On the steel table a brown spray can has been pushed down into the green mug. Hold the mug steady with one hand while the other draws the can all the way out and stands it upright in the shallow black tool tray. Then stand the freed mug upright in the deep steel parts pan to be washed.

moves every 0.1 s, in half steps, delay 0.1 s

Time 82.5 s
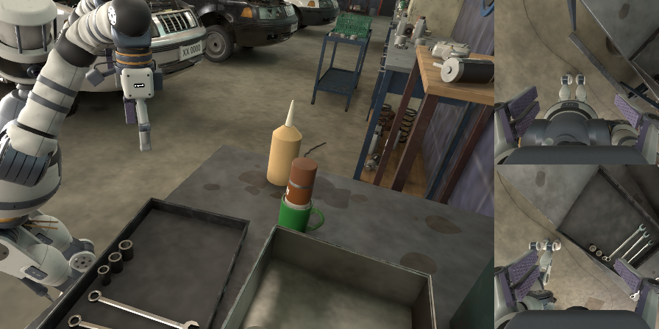C531 R450580408500600500539500408120e404548451 L414576482500600500539500408120e376548529

hold
R510504496 L504504499499502496500
R527508490501500499500 L510508496497506492500
R554518483503500494500 L520518491494512486500
R579528480504500490500 L530528487493518479500
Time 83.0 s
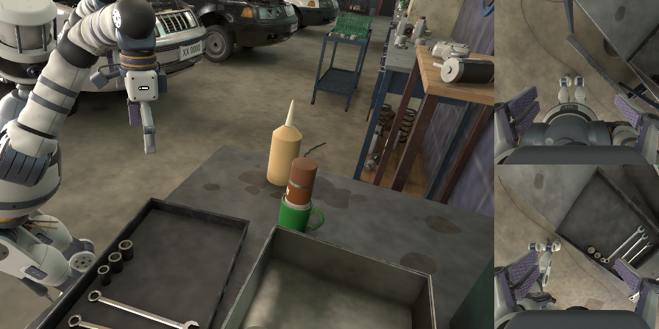C531 R453581407500600501539500408120e406548449 L415577481504600499537497407120e376548530

R596536483507500482500 L541536484490522473500
R605544491510500476500e542514474 L548542483490522470500e513522538
R606548498511500469500e535516484 L554546480490522468500e526534539
R606550507513500465500e528516491 L558548479491524466500e528536537
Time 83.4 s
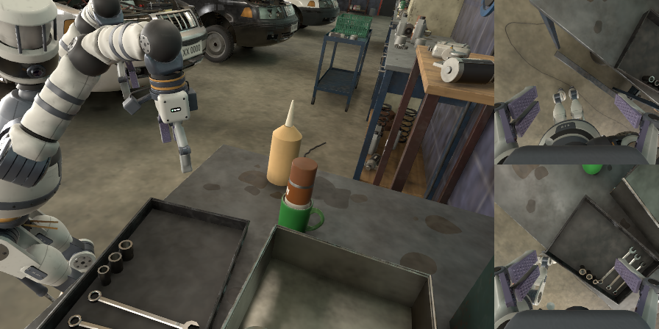C531 R473589404512599506539501408120e415550442 L424585478522597491521486403120e377551537

R599548511515500462500e527520501 L559550477494524466500e523532531
R596546514515500459500e527524507 L562552477496522465500e520530525
R589544512515502459500e523522506 L565554477496520465500
R582540514517502460500e516514501 L565556477496520465500
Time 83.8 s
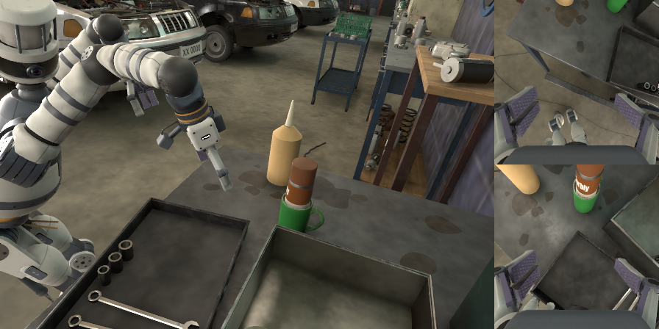C531 R493599406536592516539500408120e422554441 L436596473542589482500480402120e382557542

R578538515517500460500e513510499 L565556474498520465500
R576536517515500459500e513510496 L566558473500520463500
R572538515515500462500 L569560473500520463500
R568536517514500463500 L571560474500518463500
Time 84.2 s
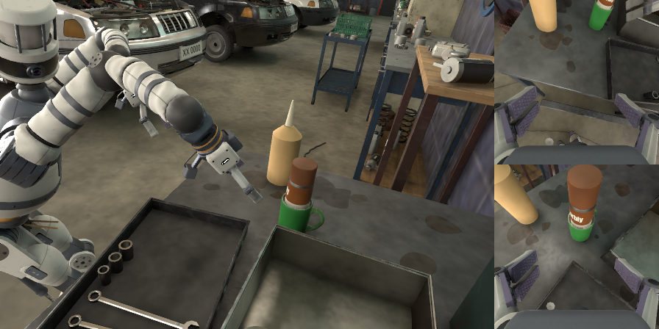C531 R509607409558577526539501408120e425557440 L450607468559577474482482403120e387564544

R558528512511502469500 L573560474501516462500
R540522508508502477500 L571562474504516462500e537550489
R524512504506502486500 L571562474504516462500e541562487
L568560474503514463500e541572487
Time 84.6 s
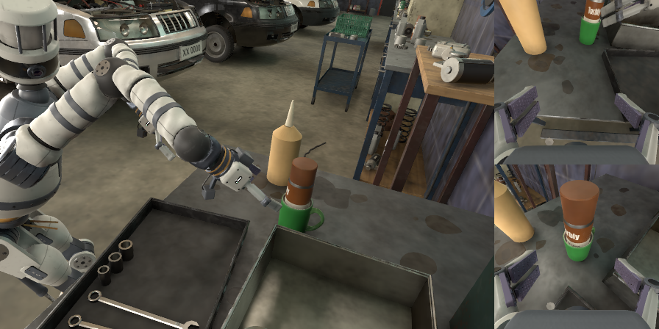C531 R520612411571563531539500408120e429560437 L465620462573560467466490406120e394572542

R501500501501500496500 L556550477503512469500
R499502501 L541538484501508476500
L525520491501506484500
hold
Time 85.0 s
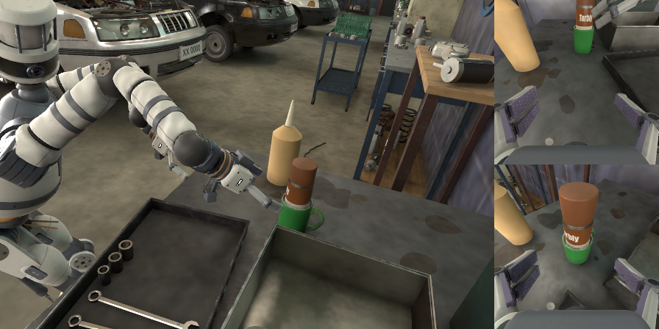C531 R520612412573561531539500408120e429560437 L475629458580546462458499409120e401585539

L503504500500500497500
hold
hold
R510510504
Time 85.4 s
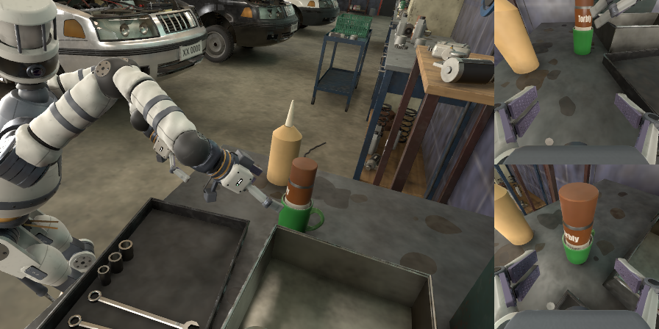C531 R520612412573561531539500408120e429560437 L476630458581545462457500410120e401587539

R524518510
R538530515e528534500
R548538520499500501500
R552544524
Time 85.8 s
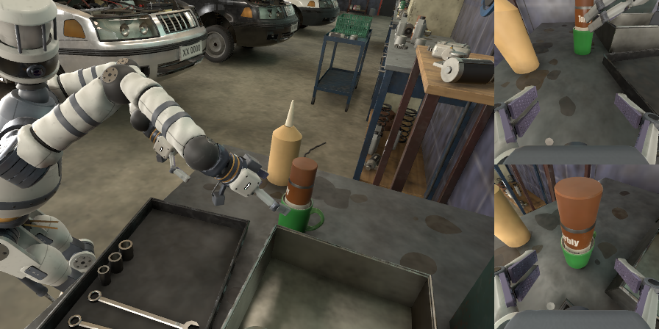C531 R526617414573561531539500408120e432563437 L476630458581545462457500410120e401587539

R554542522
R548542520
R543536517500500497476
R535530515
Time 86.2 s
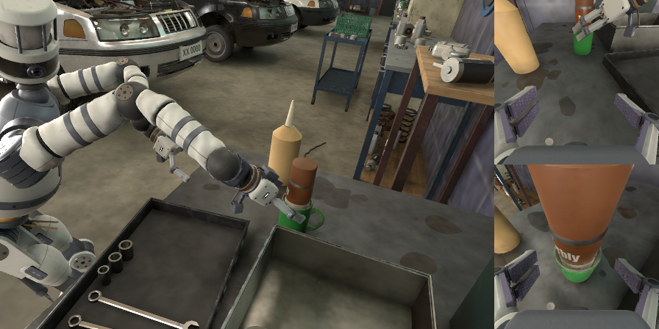C531 R536626418572562531539500408120e439572435 L476630458581545462457500410120e401587539

R527522513
R516512507
R506504503
hold
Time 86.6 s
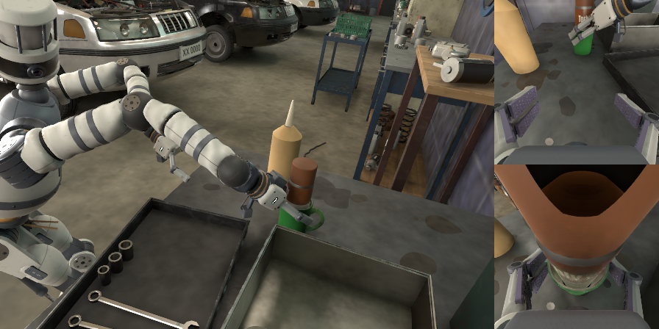C531 R541629420573561531539500408096e442577434 L476630458581545462457500410120e401587539

R500500500500500500460
R500500500500500500460
R500500500500500500460
R499502501500500500490
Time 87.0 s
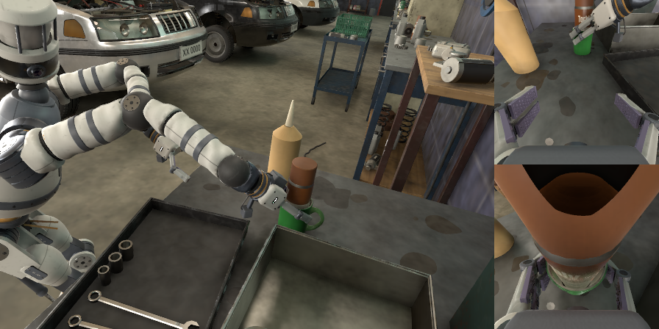C531 R541629420573561531539500408077e442577434 L476630458581545462457500410120e401587539

R499502501500500500490
R499502501501500501490
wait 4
R500488500
R500472500
R500458500
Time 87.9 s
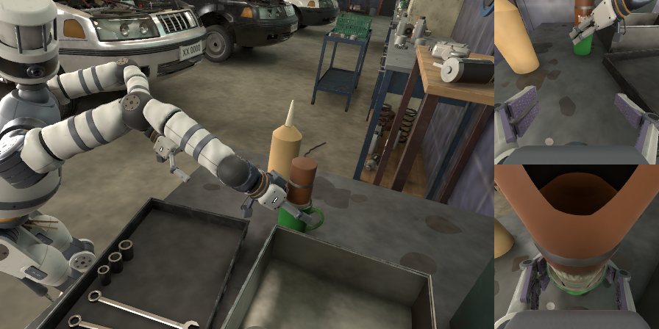C531 R541629420573561531539500408078e442577434 L476630458581545462457500410120e401587539

R499458501e493490504
R497470500
R500486500499500499500
hold
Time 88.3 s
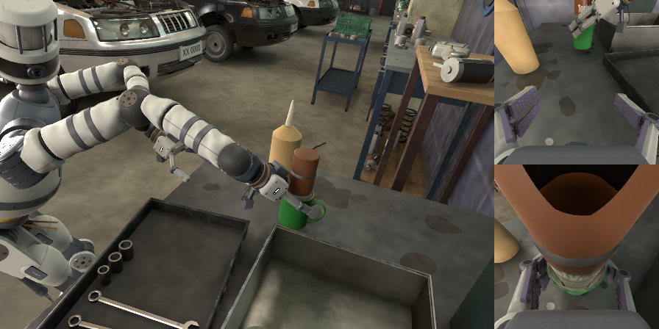C531 R541622420572562531539500408078e441575434 L476630458581545462457500410120e401587539

hold
hold
R483496509500494500500
R466496520500486500500
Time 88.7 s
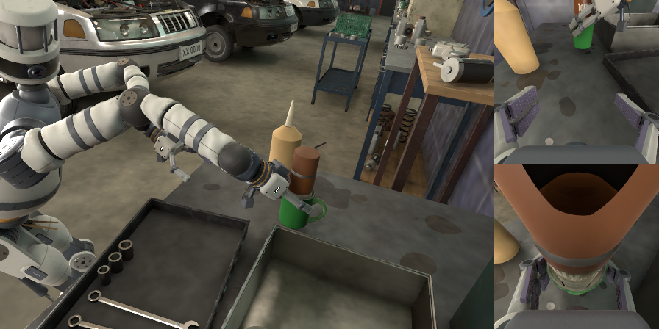C531 R541622420572562531539500408078e440574434 L476630458581545462457500410120e401587539

R444496534501476499500
R427498546500468500500
R414498556500462500500e470466524
R408498558500460503500
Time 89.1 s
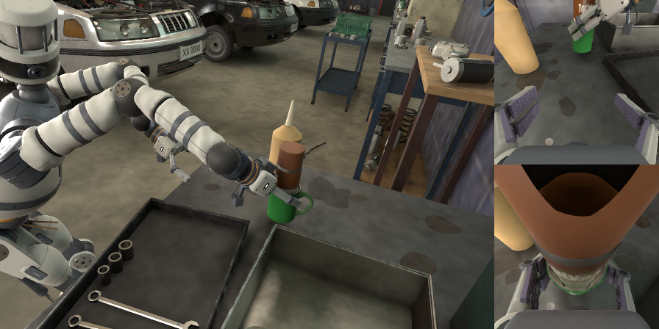C531 R531622426568561541552499415078e436569437 L476630458581545462457500410120e401587539

R408498558500460503500
R408500558500458503500
R408498561500458500500
R410500557500460500500e473484521
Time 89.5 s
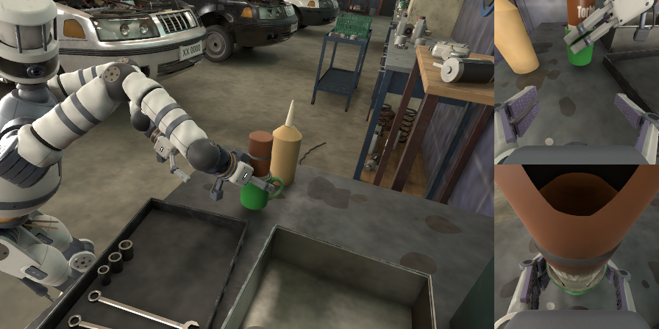C531 R513622438554561558573499432078e430563441 L476630457581545462457500410120e401587539

R422514550500466503500
R441528537500472503500
R466534523 L500498500
R486534509501492501500
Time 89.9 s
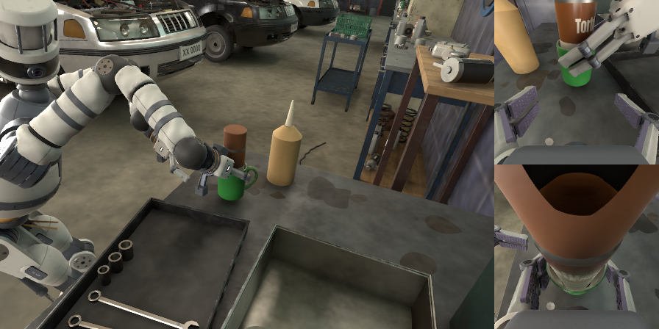C531 R498625448539561569587499451077e426561445 L476630458581545462457500410120e401587539

R496520501
hold
hold
R499502499500500500522
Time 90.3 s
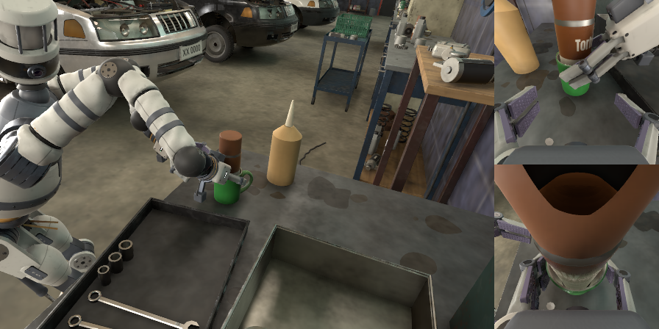C531 R496629450537561570589500454077e427562445 L476630458581545462457500410120e401587539

hold
hold
hold
hold
hold
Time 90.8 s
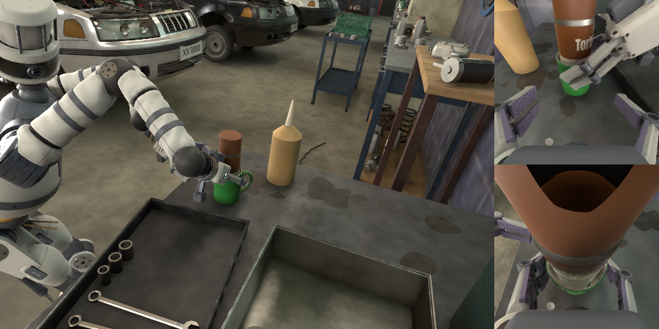C531 R496629450537561570589500454090e427562445 L476630458581545462457500410120e401587539

hold
hold
L501500499
R500492500500496500500 L516502493
R499482501500490500500 L531504486
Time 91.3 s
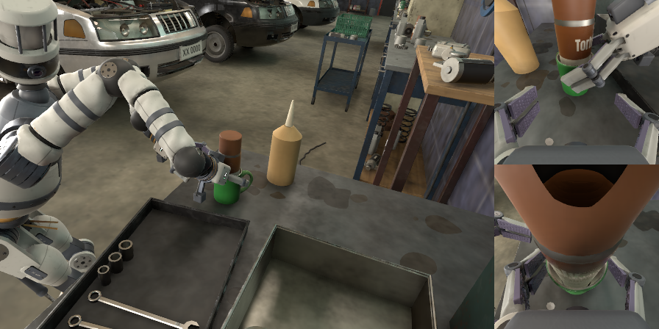C531 R496629450537561570589500454100e427562445 L476630457581545462457500410120e401587539

R500468500503484500500 L547506479
R499458501504478499500 L555508476
R499454501504476499500e510496476 L559508471
R499456501504476499480e511500477 L559508471499498499476
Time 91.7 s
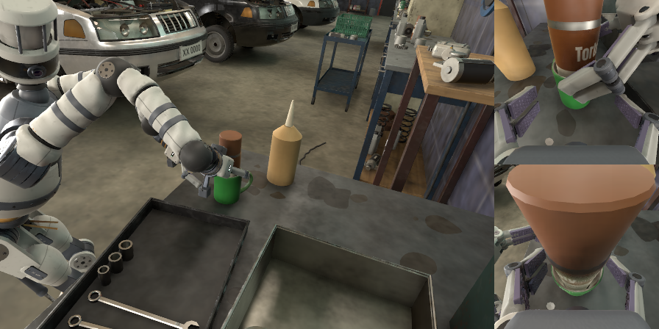C531 R496623450528560575594500465100e428561442 L486631453581545462457500410120e404589532

R500464500504480499500 L552506476
R499476499503486500500 L541506481
R499486499 L521502490
hold
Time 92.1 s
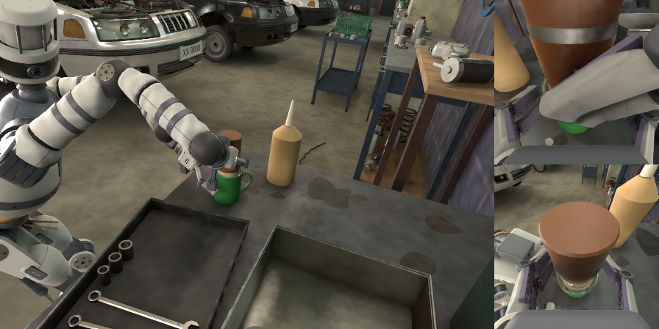C531 R495616450518558579597500477079e430561437 L496633448581545462458500409107e406592521

L501500501500500500500
R501500501501500499460 L500500500500500500460
R500500500500500500460 L501500499500500500460
R500500500500500500460 L500500500500500500460
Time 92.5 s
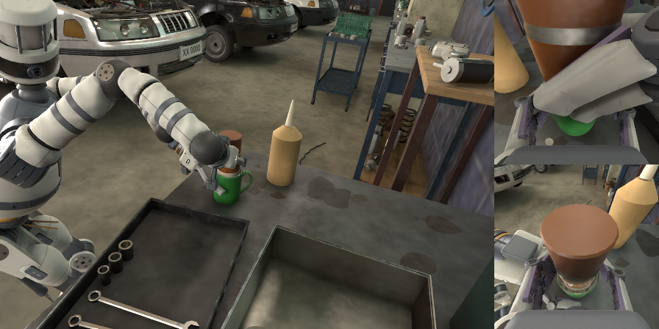C531 R495616450519558579597500477061e430561437 L496633448581544462458500409078e406593520

R499500501500500500490 L500500497500502500490
R500500500500500500490 L500500500500500500490
R500500500500500500490 L500500500500500500490
R500500500
hold
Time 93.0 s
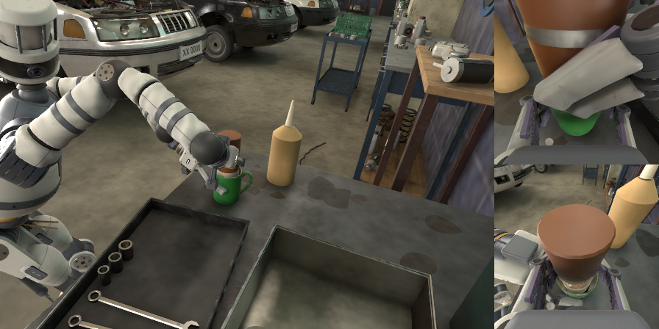C531 R495616450518558579597500477060e430561437 L496633448581544462458500409077e406593520

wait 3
R500480500
R501458501
R500432500
R499420499e482478493
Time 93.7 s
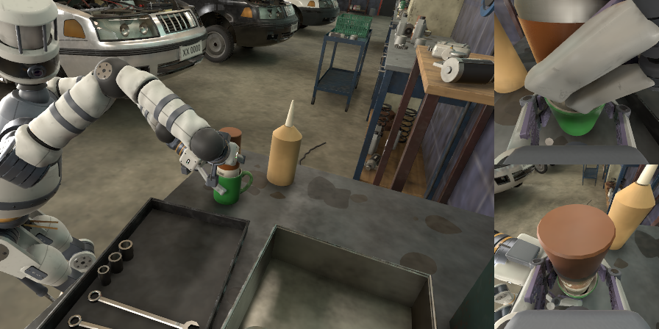C531 R495612450518558579597500477060e429559437 L496633448581544462458500409077e406593520

R499412499e483480492
R500414500e486482489
R500428500
R500446500
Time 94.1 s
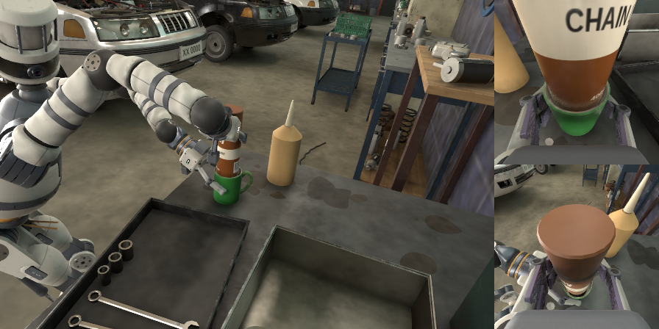C531 R495595450518559579597500477060e425555435 L496633448581544462457500409077e406593520

R500470500
R500488500
hold
hold
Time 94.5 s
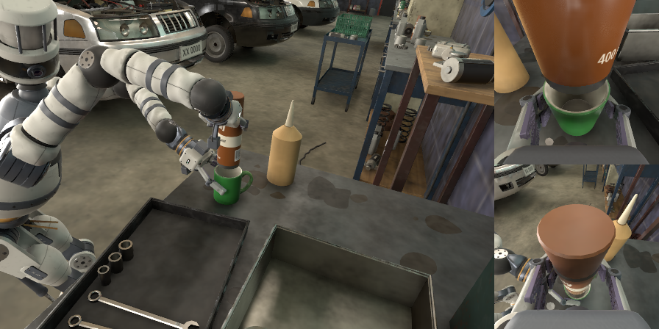C531 R495588450518558579597500477060e424553433 L496633448581544462457500409077e406593520

R498498482500504500500
R498498459500512500500
R498498428500522500500
R495500408500530500500e487484482
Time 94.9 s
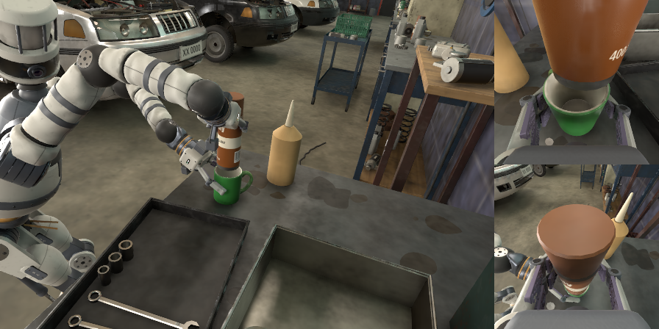C531 R495588446521558579596500474060e423552432 L496633448581544462457500409077e406593520

R492502394500534500500e487484479
R491506390500536500500e496492484
R485512384499536501500e501498487
R480518390499536501500e508506494
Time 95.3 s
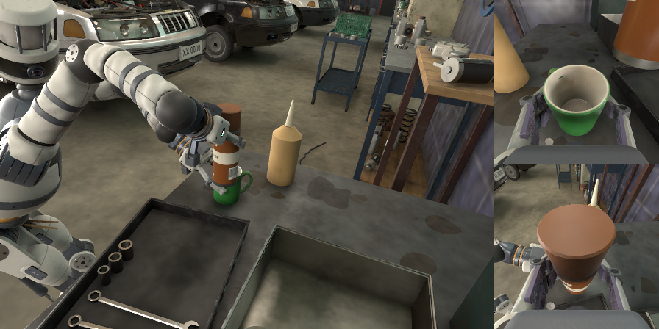C531 R494589425539557572588500452060e420549428 L496633448581544462457500410077e406593520

R474524393499536501500e511508494
R468530395500536500500e507504487
R463536396500536500500e513506484
R459538397499536501500e520512483
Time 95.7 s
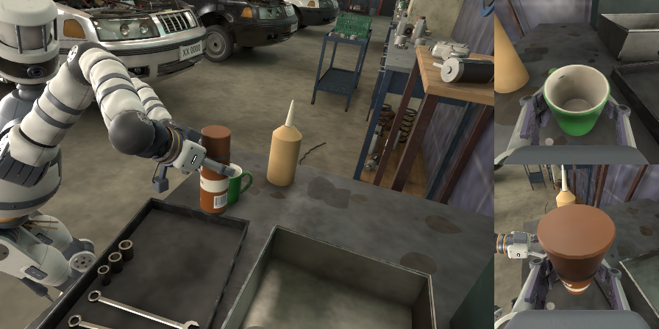C531 R489593403556557560573500431060e422550426 L496633448581544462457500410077e406593520

R459538400499534501500e518512476
R459542400499536501500
R460546404500534503500e521516465
R463550415500530503500e531526466
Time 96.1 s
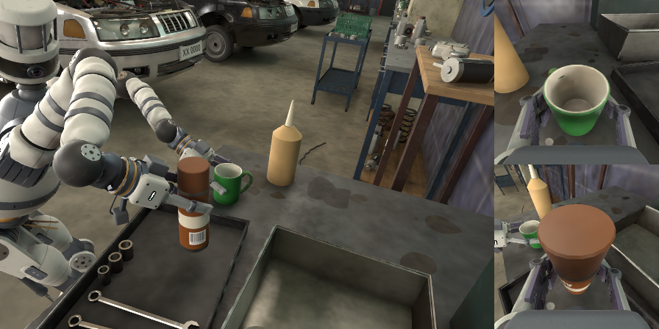C531 R480601382569557544554500416060e425552421 L496633448581544462457500410077e406593520

R477554446499518501500e531528474
R491554477e523524483
R499544496499502501500
R497530500
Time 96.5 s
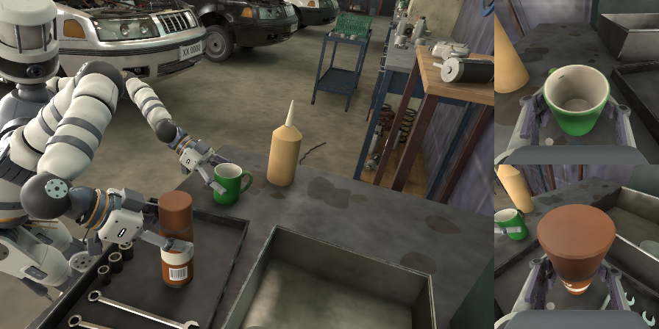C531 R475612370575558534541500409060e430557415 L496633448581544462458500409077e406593520

R499512501
hold
R500500500
hold
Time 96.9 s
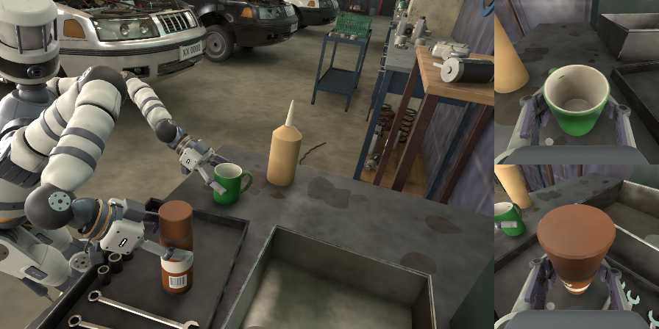C531 R475616370574558533541500409060e431558414 L496633448581544462458500409077e406593520

hold
R500500500500500500536 L500500500500500500540
L500500500500500500540
L500500500500500500540
L500500500500500500540
L500500500500500500540
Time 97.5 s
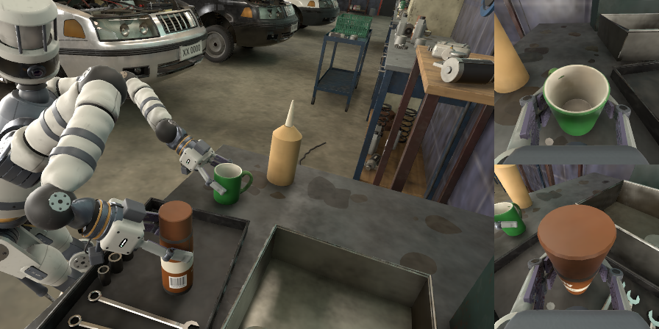C531 R475616370574558533541500409071e431558414 L496633448581544462458500409079e406593520

L500500500500500500534
hold
hold
R500490500 L492498503
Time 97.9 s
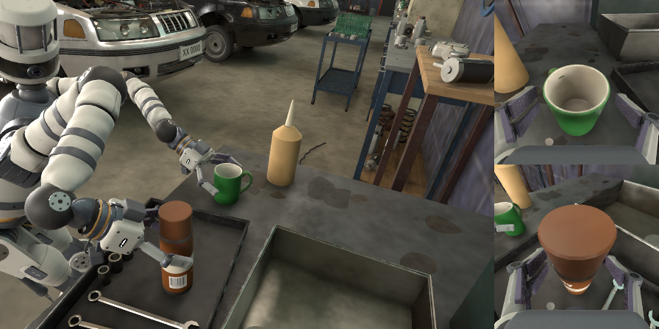C531 R475616370574558533541500409096e431558414 L496633448581544462458500409120e406593520

R499472499 L480494509
R496444499 L462490519
R492416497e475474514 L442488527
R490398499e470472516 L425482536
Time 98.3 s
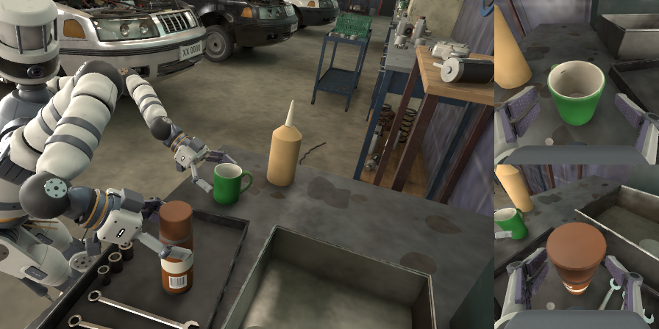C531 R474606370574558533541500409096e428554416 L489631452581544462458500409120e405590528

R492390500e468470513 L417480539
R499406521497492500524e472476520 L414480539
R507446561496482501500e483488537 L420482536
R516490592494472506500e497504554 L432488531
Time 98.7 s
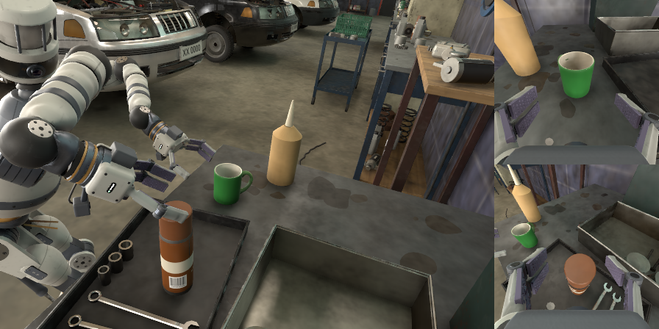C531 R473589373572559535544499410096e423550418 L473627459581544462458500409120e401586539

R520524605493468507500e506514562 L452488523
R522540606493468507500e510522561 L472494514
R525544606493466507500e509524559 L487498504
R527544609492464509500e509528557
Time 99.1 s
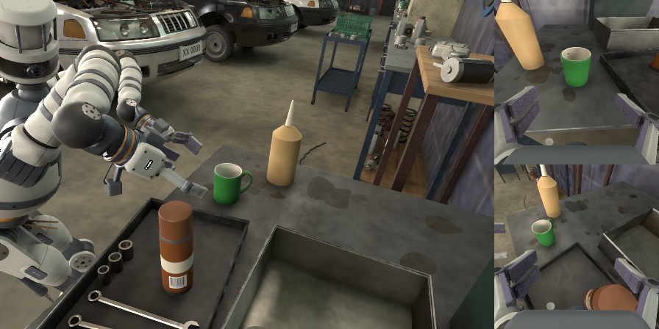C531 R477593394561565546562498422120e424552430 L464625463581544462458500409120e397583546

R529540607492464509500e509530554 L500500500
R532538607492462509500e510532549
R532534605492462509500e502520535
R533534600492462509500e497512525
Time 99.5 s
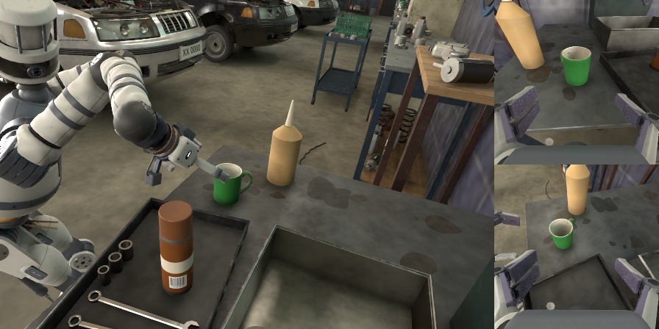C531 R484601416543571555580498440120e426558442 L464625463581544462458500409120e397582547

R533530595493464507500 L500500500
R529524582494468506500
R522520564496478504500e503506506
R513510538496486501500e497496500
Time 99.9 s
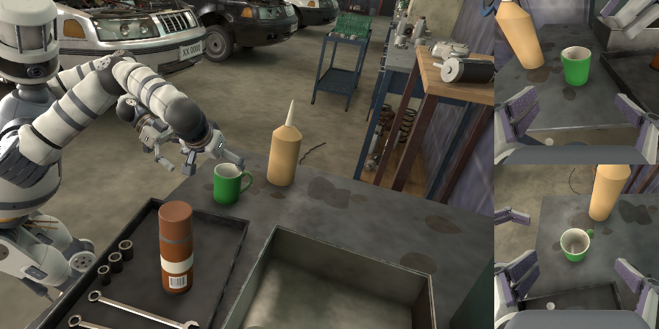C531 R490607434525577559592500461120e426562446 L464625463581545462458500409120e397582547

hold
hold
hold
hold
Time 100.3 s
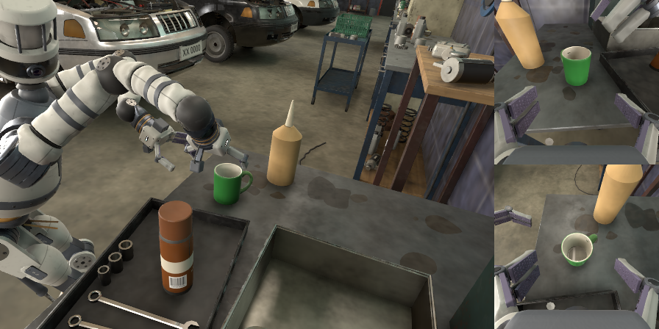C531 R491608437522578559594500465120e426561446 L464625463581545462458500409120e397582547

R504512507
R507526516
R509540523
R509546525
R509548528
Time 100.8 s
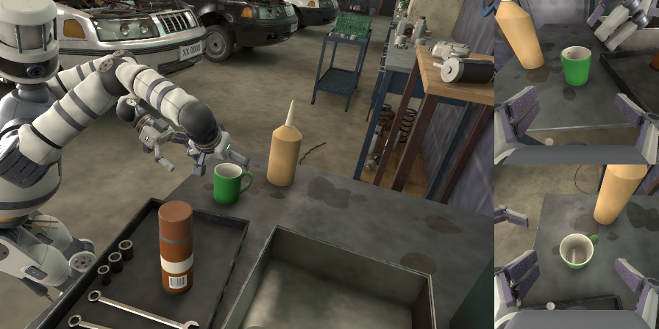C531 R492612440523577559594500465120e427563448 L464625463581545462458500409120e397582547

R511548528
R510550527e509528520
R510546527500500500476e509530520
R509542523e506522514
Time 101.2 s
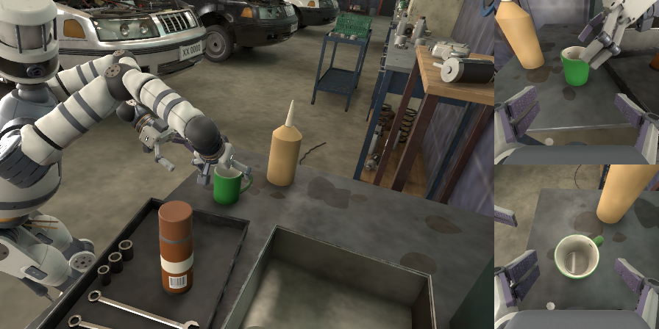C531 R494622445522577559594500465120e428568451 L464625463581545462458500409120e397582547

R507532518e501506504
R504518510
hold
hold
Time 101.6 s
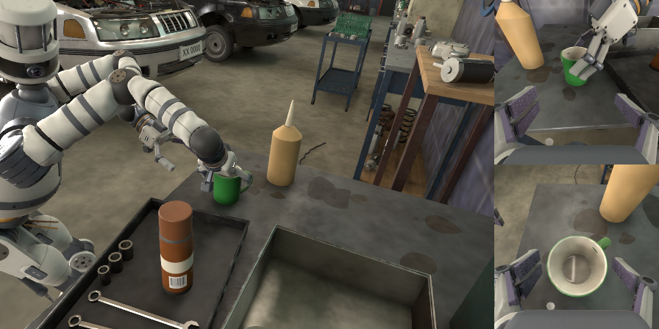C531 R496629449522577559594500465105e429570453 L464625463581544462458500409120e397582547

R499498501500500500460
R499498501500500500460
R500500500500500500460
R500502500501500501490
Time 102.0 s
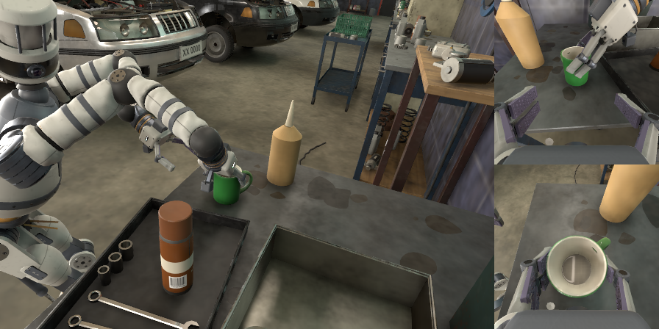C531 R496629449522577559594500465076e429570453 L464625463581544462458500409120e397582547

R500502500500500500490
R500502500500500500490
hold
hold
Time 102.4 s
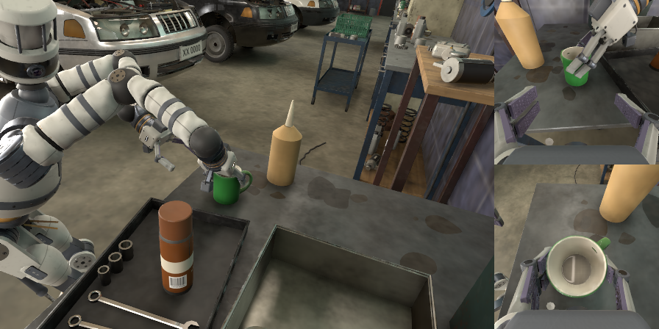C531 R496629449522577559594500465076e429570453 L464625463581544462458500409120e397582547

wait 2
R500492500
R500480500
R500462500
R500454500
R499458499
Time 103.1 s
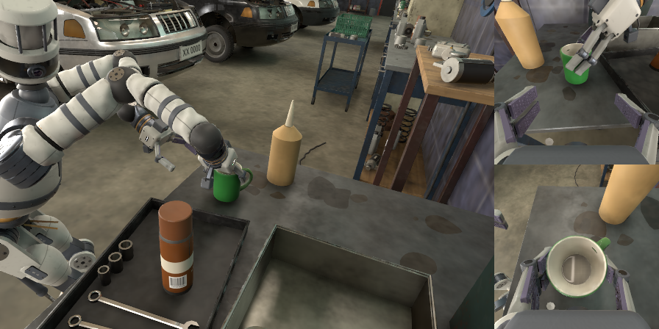C531 R496624449522577559594500465076e427568452 L464625463581544462457500409120e397582547

R501468499
R501482499
hold
hold
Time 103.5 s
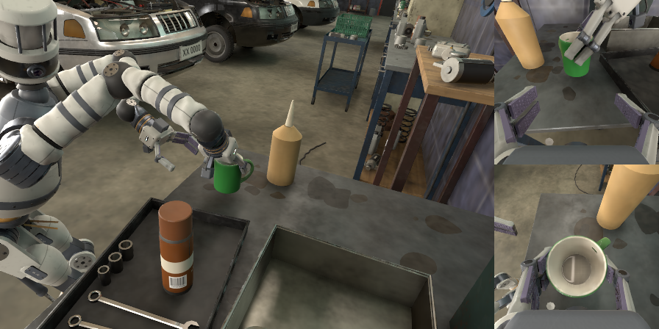C531 R496619449522577559594500465076e427566451 L464625463581544462458500409120e397582547

hold
R503496489501506499500
R507490476501514499500e500500500
R515482459501524499500
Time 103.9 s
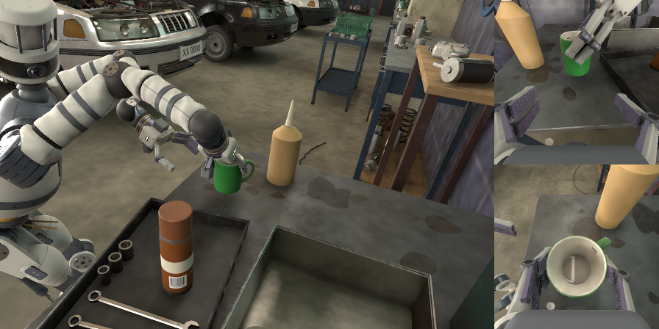C531 R496619448524577559593500462076e426566451 L464625463581544462458500409120e397582547

R520478449500532497500
R524474439501538496500
R524472433501540496500
R525472432501540496500e500492489
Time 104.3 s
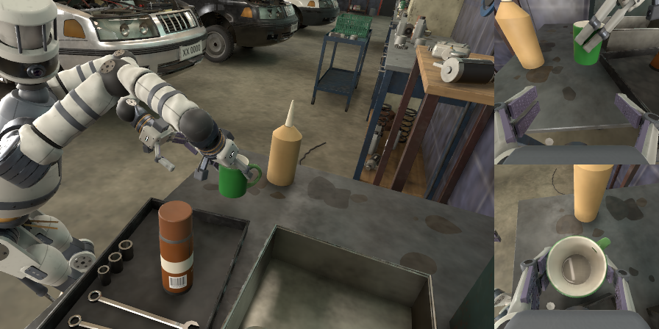C531 R500614437539576552581499442076e426564450 L464625463581544462457500409120e397582547

R524474433501538496500e501496493
R524472433501540496500e501496493
R525470432501540496500e500494492
R525474432500540497500e503498492
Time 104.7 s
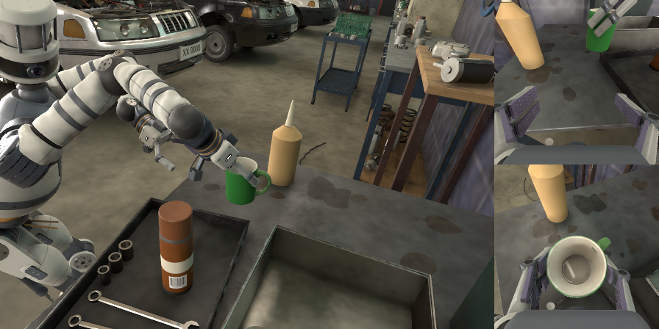C531 R505609423554574540562498422076e426562447 L464625463581544462457500409120e397582547

R527472433500540494500e504500493
R524472433500540494500
R522472432501540496500
R524474433501540496500
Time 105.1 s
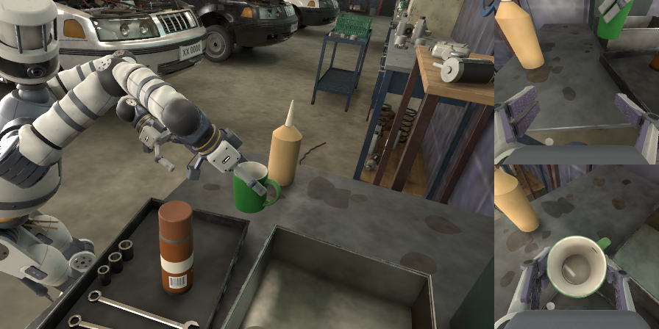C531 R510603409565572524537497407076e427562445 L464625463581544462457500409120e397582547

R524476433501538496500
R522478435500538494500e516514493
R522476432500540494500
R524480433500540494500
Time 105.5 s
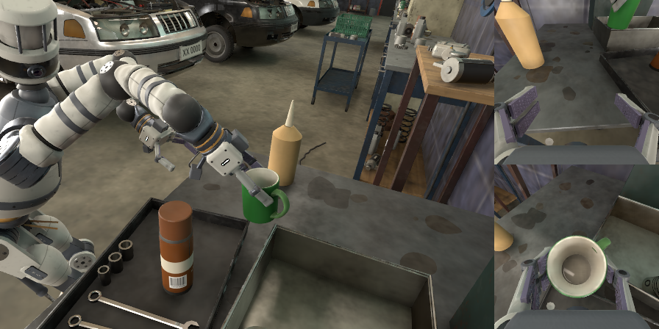C531 R515599395571570506510498401076e429563442 L464625463581545462458500409120e397582547

R524482433501540496500
R522484435501540496500
R522484432500540494500
R524486433500538494500e528528477
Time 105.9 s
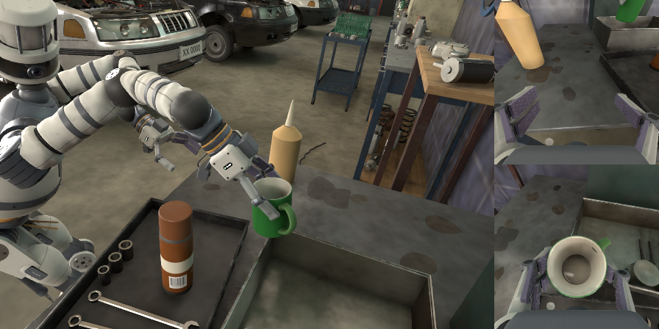C531 R520595381571569486482499402076e433566439 L464625463581544462458500409120e397582547

R525494435500538497500
R529522442501532501500
R532552453503522503500
R532572467503510506500
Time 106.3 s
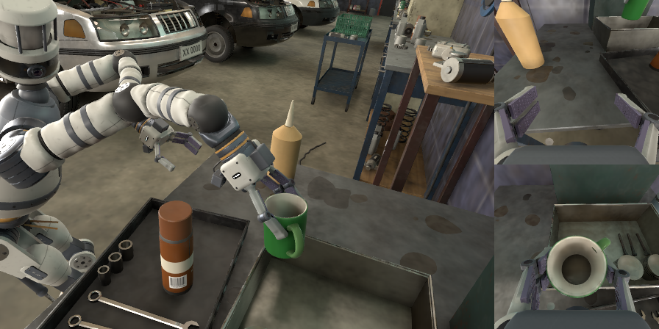C531 R526597369566569470458500409076e439572432 L464625463581544462458500409120e397582547

R530578481503504508500
R527580487504500510500
R525582489504500510500e524546465
R523578489506498508500e520546463
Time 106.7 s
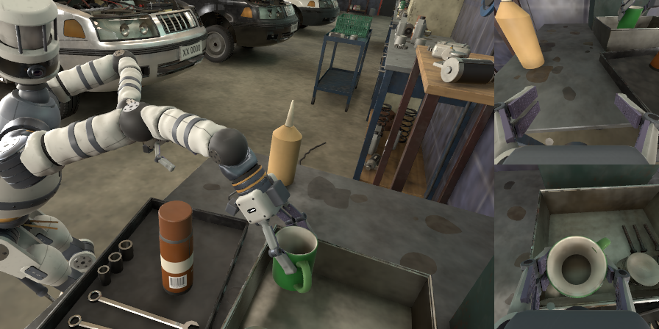C531 R532613364560574470455500411076e445580425 L464625463581544462458500409120e397582547

R518572493504498507500
R510556496
R504540499
R501520501
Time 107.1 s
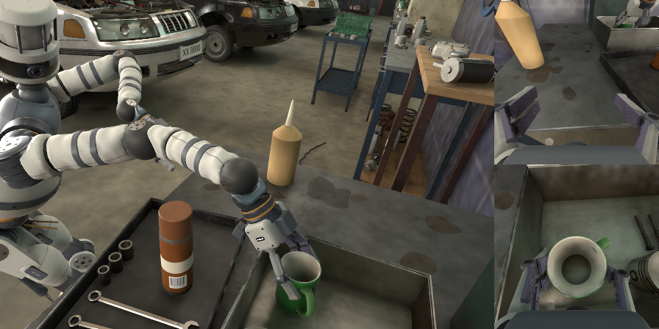C531 R535626362558577472455500411076e448588419 L464625463581545462458500409120e397582547

hold
hold
hold
R499502501501500501532
hold
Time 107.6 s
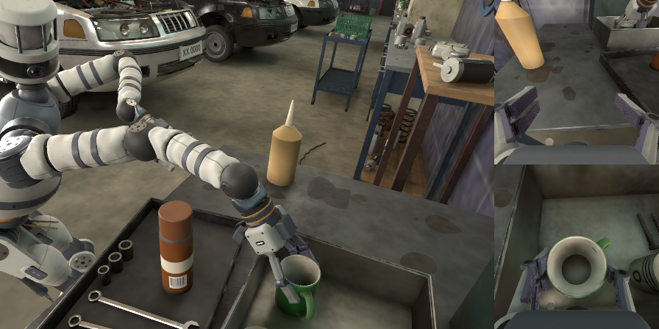C531 R535628362557577472456500410076e448589419 L464625463581544462458500409120e397582547

hold
hold
hold
hold
hold
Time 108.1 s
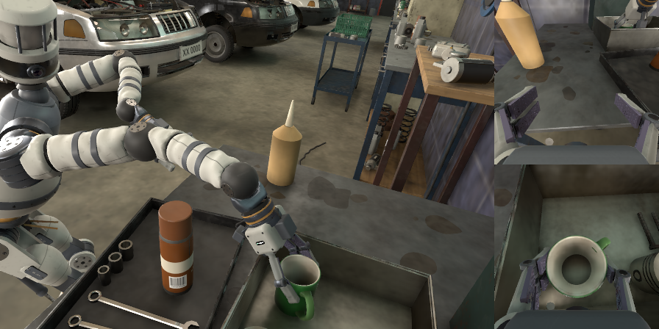C531 R535628363557577472456500410084e448589419 L464625463581545462458500409120e397582547

hold
hold
hold
R499490501
R494476503
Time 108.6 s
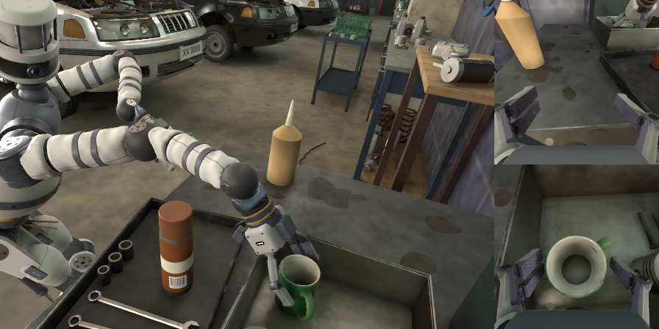C531 R535628363557577472456500410108e448589419 L464625463581544462458500409120e397582547

R489454506
R482434510
R472420514
R463416517e483458526
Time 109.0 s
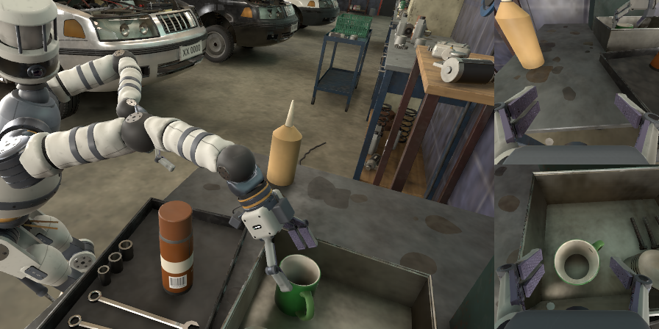C531 R532618364557577472456501410108e447584420 L464625463581544462458500409120e397582547

R458416520
R455422523
R456432521
R463452517
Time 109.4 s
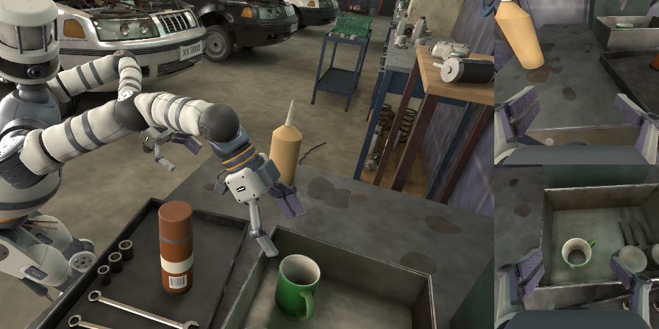C531 R524601368558577472456501410108e442575427 L464625463581544462458500409120e397582547

R477470511
R490488504
hold
hold
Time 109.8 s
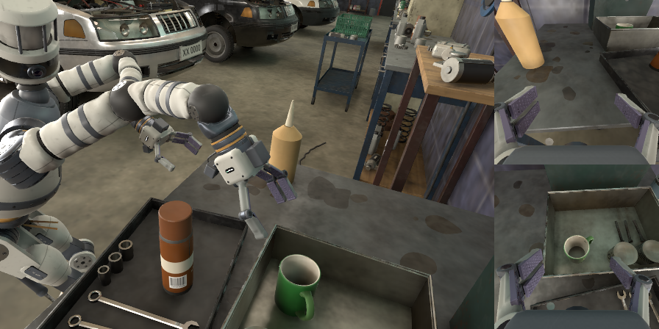C531 R519596370557577472456500410108e439570430 L464625463581544462458500409120e397582547

hold
hold
hold
hold
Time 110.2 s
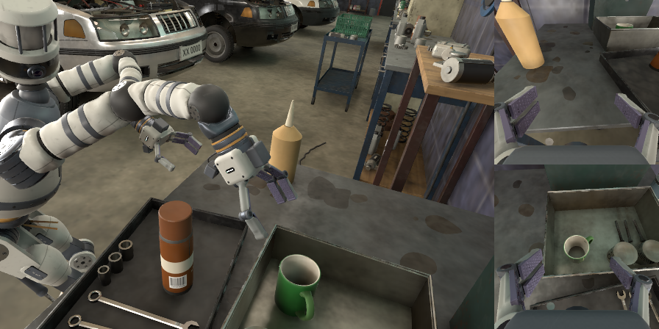C531 R519596370557577472456500410108e439570430 L464625463581544462458500409120e397582547

hold
hold
hold
hold
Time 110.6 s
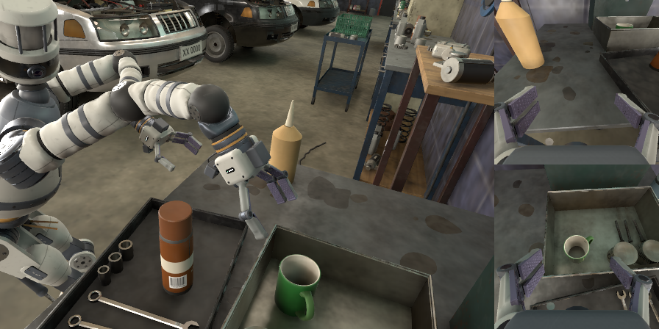C531 R520596370557577472456500410108e439570430 L464625463581544462458500409120e397582547

done
